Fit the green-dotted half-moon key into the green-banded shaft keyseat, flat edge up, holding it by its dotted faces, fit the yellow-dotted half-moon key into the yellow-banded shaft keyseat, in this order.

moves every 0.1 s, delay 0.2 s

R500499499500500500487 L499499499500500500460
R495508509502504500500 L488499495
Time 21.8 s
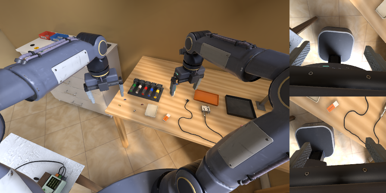C549 R547613358500600500595500531110e567538284 L463608344500600500595500531110e438540270

R489521524505509500473 L471500489500500500460
R485529533507512500500 L458500486
R484531537509514500462 L454499484500500500460
R484531536509514500500 L467499488500500500460
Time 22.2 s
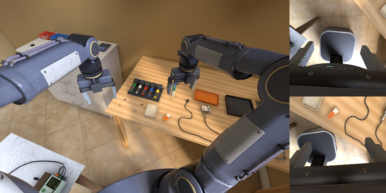C549 R544619365500600504597499523100e565538288 L455609341500600500595500531087e435539268

R484531536509514500478 L486499494500500500464
R484531538509514500500
R484531537509514500486
R483531537509514500500
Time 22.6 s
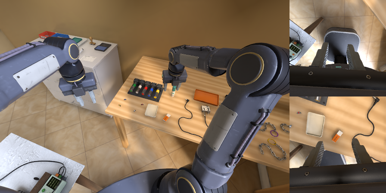C549 R537633381503599516600497502056e558541302 L444609338500600500595500531030e429538261

R484531537509514500487
R484531536509514500500
R484531535509514500491
R486531531507511500500
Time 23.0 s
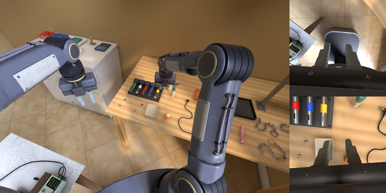C549 R531647398507596526598498480030e547548316 L444608338500600500595500531030e429538261

R488533527505508500495
R491534522
R493534516502501500500
R495525510
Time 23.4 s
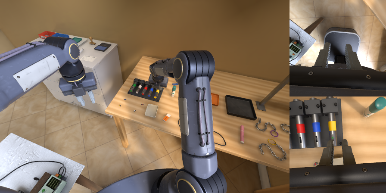C549 R525661410512594533594500466016e536558328 L444608338500600500595500531030e429538261

R498510504
hold
hold
hold
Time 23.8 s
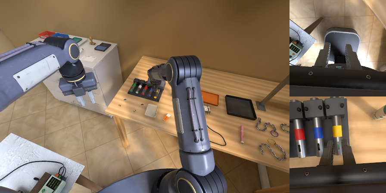C549 R523670414512593534594500466016e532566334 L444608337500600500595500531030e429538261

hold
hold
R500498498 L500499498
hold
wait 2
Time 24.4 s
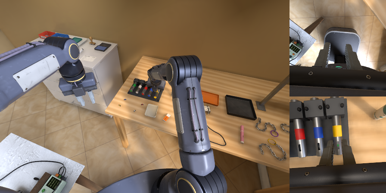C549 R523669414512593534594500466016e532566334 L444608337500600500595500531030e429538261

R500508500500501500497
R500515500
R500515500500500499500
R500510500
R500504499
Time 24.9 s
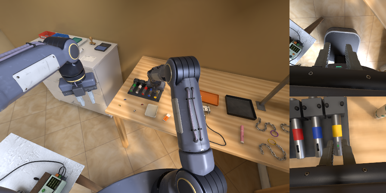C549 R523673414513593533594500465016e530569336 L444608337500600500595500531030e429538261

hold
hold
R500499499500500500487
hold
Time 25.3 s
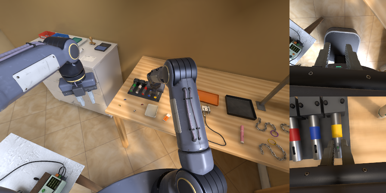C549 R523675414513593534594499465013e530569336 L444608337500600500595500531030e429538261

hold
hold
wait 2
R500496499
R500491499
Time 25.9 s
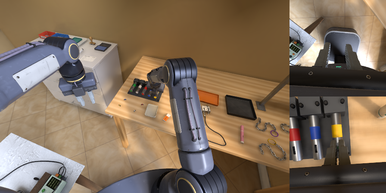C549 R523675414513593534594499465004e530569336 L444608337500600500595500531030e429538261

R497483500
R491478503
R476482509
R461492513
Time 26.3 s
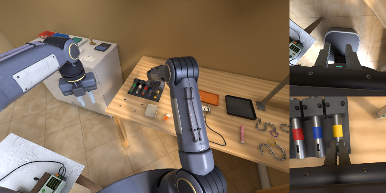C549 R522669415513593534594499465004e530567335 L444608337500600500595500531030e429538261

R453497516
R451498517
R450498517
R451499516
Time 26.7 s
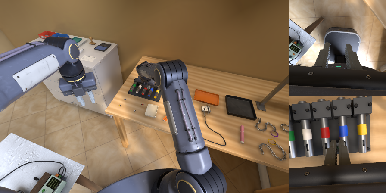C549 R506667421513593533594499465004e523572336 L444608337500600500595500531030e429538261

R453500516
R458502515
R470508510
R486513505
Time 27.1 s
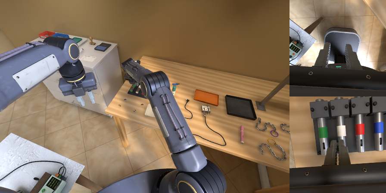C549 R483667429513593533594499465004e509592341 L444608337500600500595500531030e430538261

R496509502
hold
hold
hold
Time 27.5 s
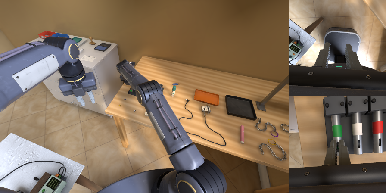C549 R479672430513593533594499465004e506600342 L444608337500600500595500531030e429538261

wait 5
R501502499502500503500
R501505498502500506500
R500505498502500505500
R500504499501500503500
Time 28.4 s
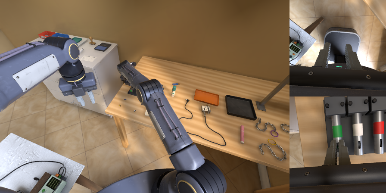C549 R480672431511593535594502465004e507598342 L444608337500600500595500531030e430538261

R500502499
R501501498500500501500
R501500498
hold
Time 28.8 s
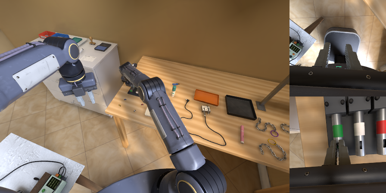C549 R479674430507593536594507465004e509595342 L444608337500600500595500531030e430538261

R502499499
R502499499500500499500
R502499499499500496500
R502500499498500494500
R500501499498500494500
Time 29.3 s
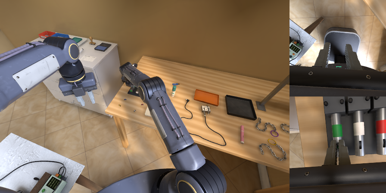C549 R480674430507593536594506465004e509595342 L444608337500600500595500531030e430538261

R499502499498500495500
R499502499499500497500
hold
hold
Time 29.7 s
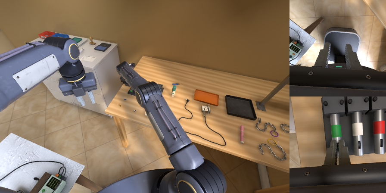C549 R480674430515593533594497465004e506602343 L444608337500600500595500531030e430538261

R501500499
R501499498500500500500
R501499499499500498500
R501499499499500497500
R501500499499500498500
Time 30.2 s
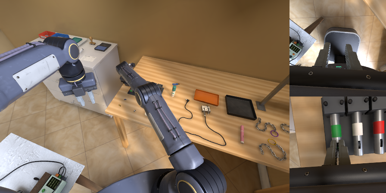C549 R480674430516593533594496465004e505603342 L444608337500600500595500531030e430538261

R500499498500500499500
hold
R499499499
hold
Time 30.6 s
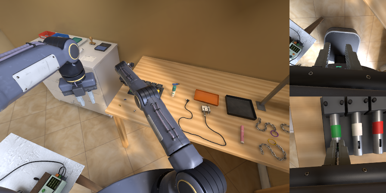C549 R480674430519593532594493465004e504607343 L444608337500600500595500531030e430538261

R500500499501500501500
R500500499501500503500
R500500498502500505500
R501501498502500506500
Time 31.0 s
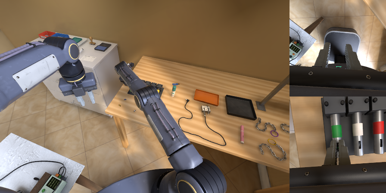C549 R479674431518593532594494465004e504607343 L444608337500600500595500531030e429538261

R501502498501500505500
hold
hold
R501498499501500500500
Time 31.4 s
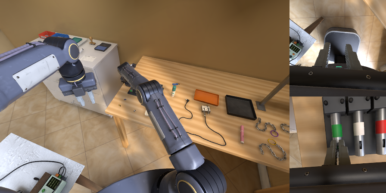C549 R479675430511593534594502465004e507599342 L444608337500600500595500531030e429538261

hold
hold
R501500498499500499500
R501501498499500498500
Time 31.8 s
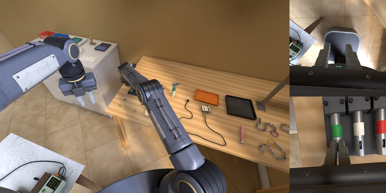C549 R480675430511593535594502465004e507598342 L444608337500600500595500531030e429538261

R501502499
hold
hold
R501500498500500500510
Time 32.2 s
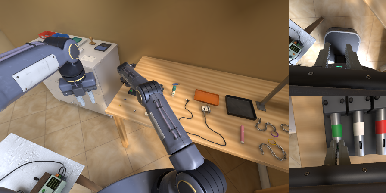C549 R480675430512593534594500465004e506600342 L444608337500600500595500531030e430538261

hold
hold
R501499499
hold
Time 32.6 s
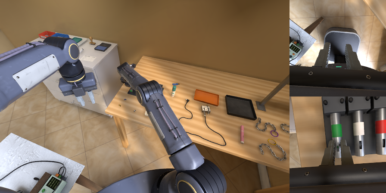C549 R480676430512593534594500465014e506600342 L444608337500600500595500531030e430538261

R501496499
R501494498499500501500
R501494498497499506500
R502498497494498512500
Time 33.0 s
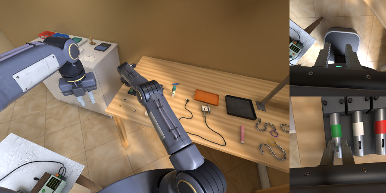C549 R480675430512593534594500465014e506600342 L444608337500600500595500531030e430538261

R502500497493498515500
R502500496493498515500
R502499496493498515500
R502499496492498515500
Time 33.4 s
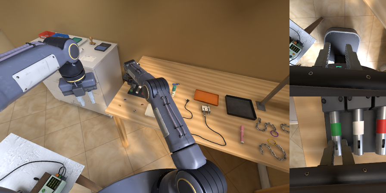C549 R480674429493597525593515467014e516597345 L444608337500600500595500531030e429538261

R501500497492498516500
R501501497493498515500
R501502497496498509500
R501503498499499503500
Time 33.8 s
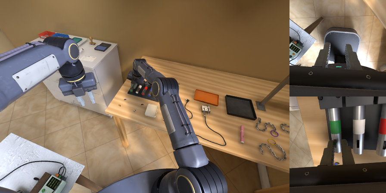C549 R481675428471595513589532467014e525600349 L444608337500600500595500531030e429538261

R500503498
R500502499
R500502499
hold
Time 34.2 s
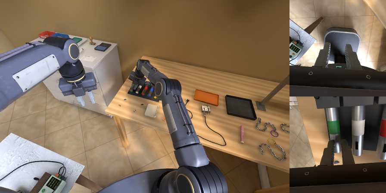C549 R481676428468594512588534468014e526601349 L444608337500600500595500531030e429538261

hold
R500488498
R499475497499502500500
R496473492498510499500
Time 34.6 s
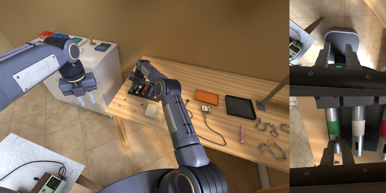C549 R481676428468594512588534468014e526602350 L444608337500600500595500531030e429538261

R492482484496521499503
R488491478494531498500
R486497474492539498504
R485501473491541498500
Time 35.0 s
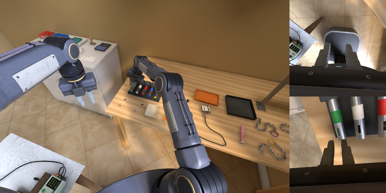C549 R478667424472595515579532447014e525592347 L444608337500600500595500531030e429538261

R485501473491542498500
R484501472491543497500
R485501472491542497500
R485502472491542498500
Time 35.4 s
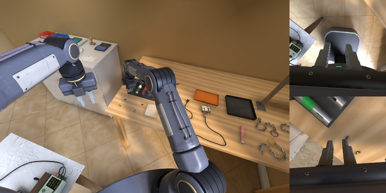C549 R472667413484598515534520408018e516581339 L444608337500600500595500531030e429538261

R485502473491543498504
R485502474491543498500
R486505475492541497500
R490510481494531498500
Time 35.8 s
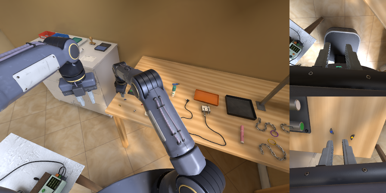C549 R465668401496600508472506404019e504580333 L444608337500600500595500531030e430538261

R492517485496521499500
R495526490498511500500
R498530495
R501520499
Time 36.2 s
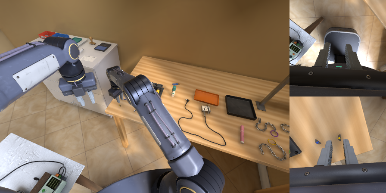C549 R460674394500600501436501423022e496584330 L444608337500600500595500531030e430538261

hold
R501499500500500500500
R501499499
hold
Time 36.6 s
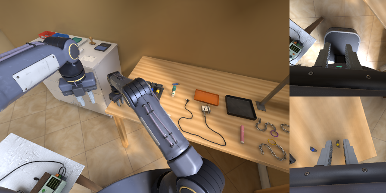C549 R460681393500600500435500424022e495588331 L444608337500600500595500531030e430538261

R500500499500499500496
R500507501
R500514502500499500500
R501514501
R501509500
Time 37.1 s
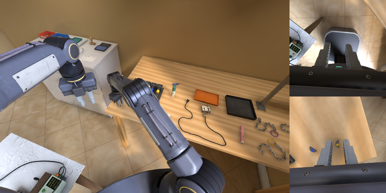C549 R460684394500600500436500423022e495591333 L444608337500600500595500531030e430538261

R500504499
hold
hold
R501499499500500500482
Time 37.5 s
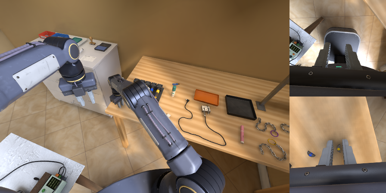C549 R460687394500600500436500423018e494593333 L444608337500600500595500531030e430538261

hold
hold
hold
hold
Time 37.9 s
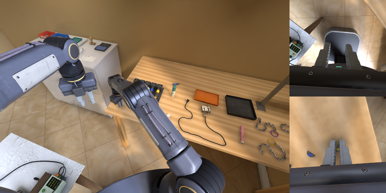C549 R460687394500600500436500423007e494593333 L444608337500600500595500531030e430538261

hold
R501486499 L514508511502500495500
R502474499500499501500 L527518523505500489497
R509470499501495505500 L532522528505499487500
R519474497502489509500e529462501 L532522528506499486500
R528478495502484514500 L532521527506500487500
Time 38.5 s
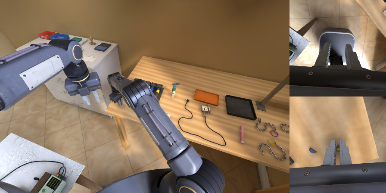C549 R460682394500600500436500423007e495589332 L449612342508600503595492531030e430539265

R535479494503479518500 L533521528506500487500
R537481494503478519500 L532521528506499486500
R537481493503477519500 L531521528506499486497
R537481493503477519500 L531521527506499487500
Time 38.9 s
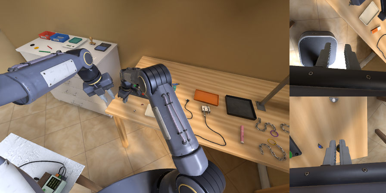C549 R471672392480598502457493410007e513572333 L463622354527596510591472530027e431543275

R539481494504477520500 L532521528506500487500
R538482494503477520500 L531521528506500486500
R539481494503476520500 L531522528506499486497
R538481494503476520500 L531522528506499486500
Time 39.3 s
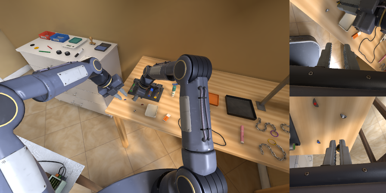C549 R487665390454589496491491401007e542566335 L476631367544588518584452527024e430550286

R535482494503478518500 L531521526506499487500
R522489496502486511500 L528521523505499489500
R507496497 L524520517503500493495
R499500498500499501500 L520519512502500496500
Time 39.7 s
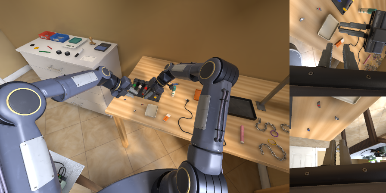C549 R503657388435573481527499404007e563571336 L490641379560576525572435524021e428562298

L518518508
L511511504
L504503500
L500499499
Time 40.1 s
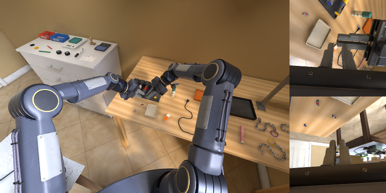C549 R505656387432570478531500405007e565573336 L499649385565571527567429522016e431571306

hold
R500499499
hold
R499499499
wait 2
R499499498
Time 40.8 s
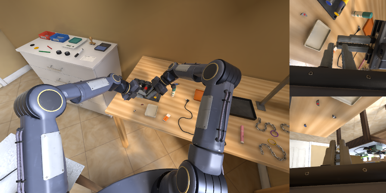C549 R505656387432570478531500405007e564573336 L500650385565571527567429522016e432572307

hold
R499499499
L501501499
L503503500
L505505501
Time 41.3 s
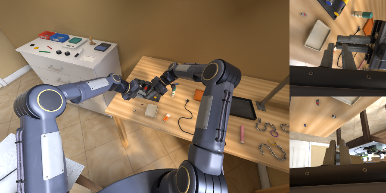C549 R505656387432570478531500405007e564573336 L500650385565571527567429522016e432572307

L506506501
L504504501
hold
hold
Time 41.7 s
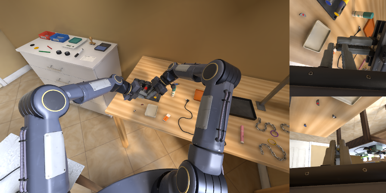C549 R505656387433570478531500405007e564573336 L502653386565571527567429522016e433574308

L499500498500499500484
hold
L500499499
hold
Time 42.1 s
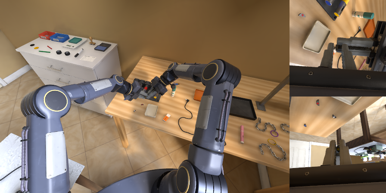C549 R505656387433570478531500405007e564573336 L503653386565571527567429522016e433574308

hold
hold
hold
hold
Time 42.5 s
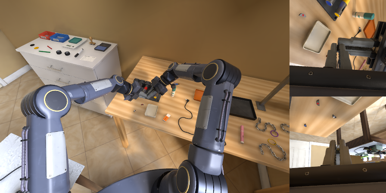C549 R505656387432570478531500405007e564573336 L503653386565571528567430523004e434574308

R499500498500500499510
hold
hold
hold
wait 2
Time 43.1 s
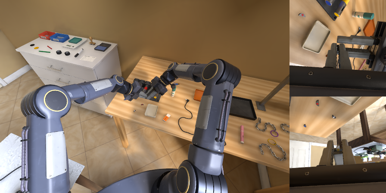C549 R505656387433571478531500405017e564573336 L503653386565571528567429522004e434574308

R500498499501500500515 L499499498493492497500
R500498499501499501500 L499499498479477491500
R500498499502498501500 L500499499469467487500
R500499500502498501500 L500499499467464486500
R500498499502498500500 L499499499466463486500
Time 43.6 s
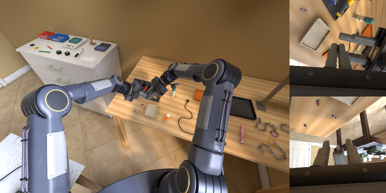C549 R505656387433571478532501405032e564573336 L503653386565571528558430543004e435573308

L499499499467463486500
R499498499501499500500 L500499499467463485500
L500499499467463485500
L499499499473471489500
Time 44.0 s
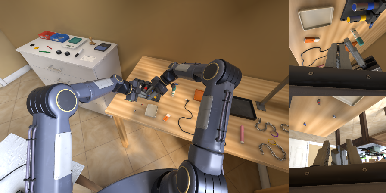C549 R505656387433571478534503406032e564573336 L503653386565571527507459591004e442571307

L500499498487486495500
hold
L499499499
hold
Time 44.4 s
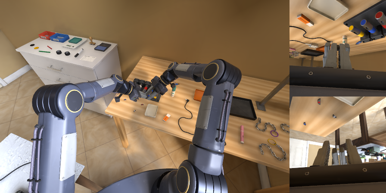C549 R505656387433571478535504406032e564573336 L503653386565571527465496594004e446569306

R500498499
R500498499500500500492
R500499500500500501500
R500499500
hold
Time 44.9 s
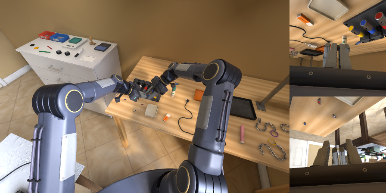C549 R505655387433571478535504406032e565573336 L503653386565571528465496594004e446569306

R500499499501500500500
R500499499501500500490
hold
hold
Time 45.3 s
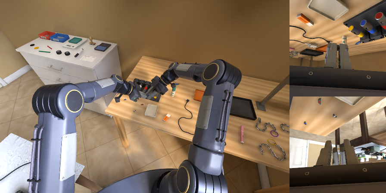C549 R505655388432570478535504406024e565573336 L503653386565571527465496594004e446569306

hold
R499499498500500500486
hold
hold
hold
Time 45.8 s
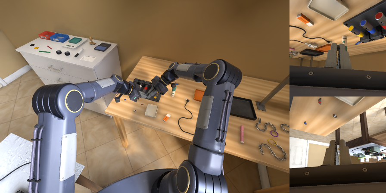C549 R505655388432570478535505406004e565573336 L503653386565571528465496594004e446569306

hold
hold
L500499499500500500516
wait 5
R500499499
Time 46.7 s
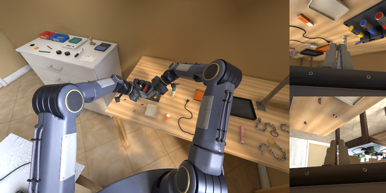C549 R505655387432570478535504406004e565573336 L503653386565571527465496594017e446569306

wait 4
L499499498
hold
hold
L499499499
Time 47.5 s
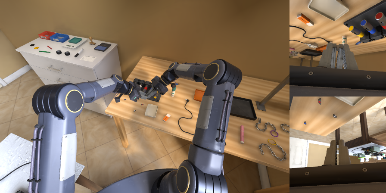C549 R505655387432570478535504406004e565573336 L503653386565571527465496594020e446569306

hold
L497497498
R500500499 L489488494
R501501500 L478478490500500500505
R502501501501498499500 L469473488
R504502505503495496500 L462472487500500500510
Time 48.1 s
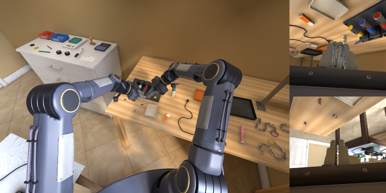C549 R506656388432570478535504406004e565573336 L498649384565571528465496594020e443566303

R509506514509487490500 L457472486
R515510523515479484500 L459474486
R518512528517475481500 L473483491
R519512530518474480500
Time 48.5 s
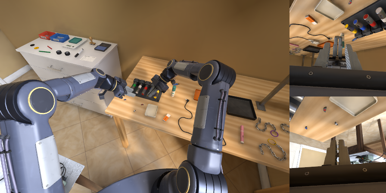C549 R509658392443578476548509413004e562575338 L483638380565571528465495593030e436559297

R520512530519474480500
R520512530519474480500
R518512527518475480500
R515512523517476481500
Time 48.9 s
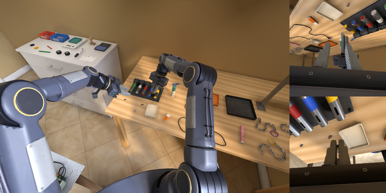C549 R518663405476596484580510440004e551579343 L479636378565571527465496594030e432556293

R511515516512484488500
R506516508
R503511503
hold
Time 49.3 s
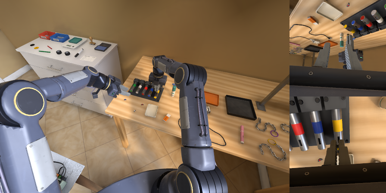C549 R523670414500600500594500466004e543580344 L479636379565571527465496594030e433556294

hold
hold
R499503499501500502500
R499506499502500504500
R500506499502500505500
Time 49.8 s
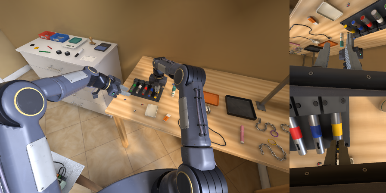C549 R524672415499600500594501466004e543582345 L479636378565571527465496594030e433556294

R500504499
R500503499
hold
hold
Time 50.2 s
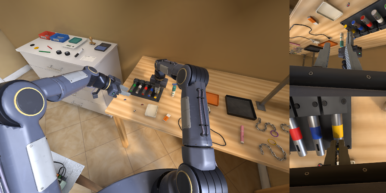C549 R523675415494600502594506466004e546583345 L479636379565571527465496594030e432556294

R501500498
hold
R501500498500500499500
R500500499499500497500
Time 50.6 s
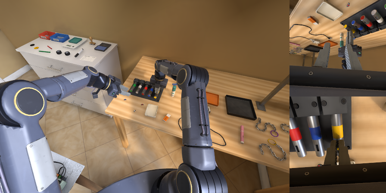C549 R524675415494600502594507466004e546583345 L479636379565571527465496594030e433556294

R500499498498500495500
R500500499498500494500
R500500499498500494500
hold
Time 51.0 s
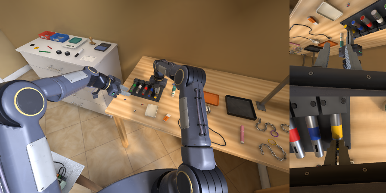C549 R524675415500600500594500466004e543584346 L479636378565571527465496594030e433556294

hold
R500499499
hold
hold
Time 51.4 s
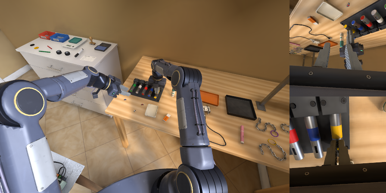C549 R524676415503600499594497466004e541585346 L479636378565571527465496594030e433556294

R500500499501500501500
R500502499501500503500
R500502499
hold
hold
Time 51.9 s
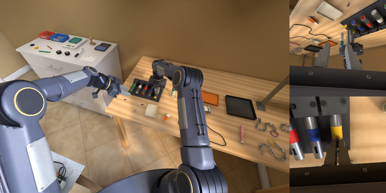C549 R524676415500600500594500466004e542585346 L479636378565571527465496594030e433556294

R499500499500500500510
hold
hold
hold
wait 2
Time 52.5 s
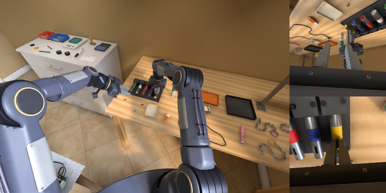C549 R524676415500600499594500466012e542585346 L479636379565571527465496594030e433556294

R500498498
R500494499
R499491499
R493493496501500500500
R489497493
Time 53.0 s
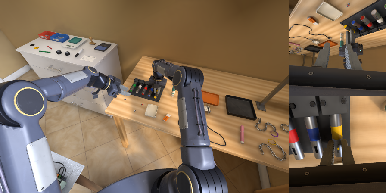C549 R524676415500600499594500466014e542585346 L479636378565571527465496594030e433556294

R492500495
R497503498
R499504499
R500502499
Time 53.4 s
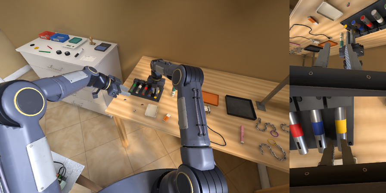C549 R521674414500600500594500466014e541582345 L479636379565571527465496594030e433556294

R500501499
R500502499
hold
hold
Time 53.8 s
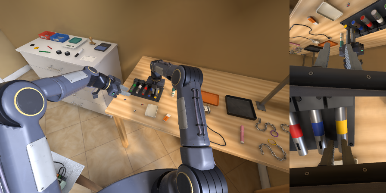C549 R520676414500600500594500465014e541583345 L479636379565571527465496594030e433556294

R499492498
R498482498500500500523
R494469496e501488495
R489461494500500500540
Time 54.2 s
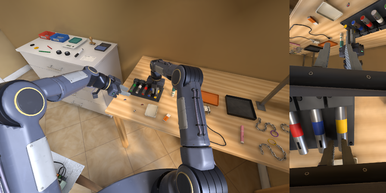C549 R520674413500600500594500466014e541583345 L479636379565571527465496594030e433556293

R485458492500500500540
R485461492500500500535
R491476495
R497491498
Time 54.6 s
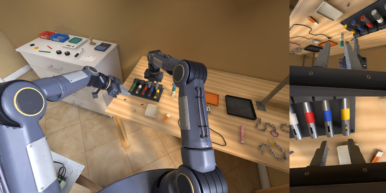C549 R515657411500600500594500465047e540575341 L479636378565571527465496594030e433556293

hold
hold
hold
hold
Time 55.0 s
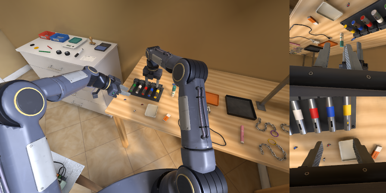C549 R514653411500600500594500465060e539572339 L479636379565571527465496594030e433556294

hold
hold
hold
hold
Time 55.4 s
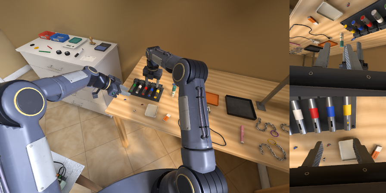C549 R514654411500600500594500465060e540572340 L479636379565571527465496594030e433556294

hold
hold
hold
hold
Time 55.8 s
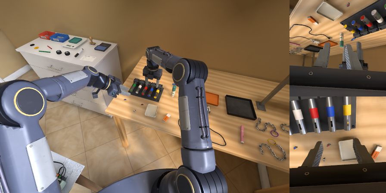C549 R514654411500600500594500465060e540572340 L479636379565571527465496594030e433556294

done
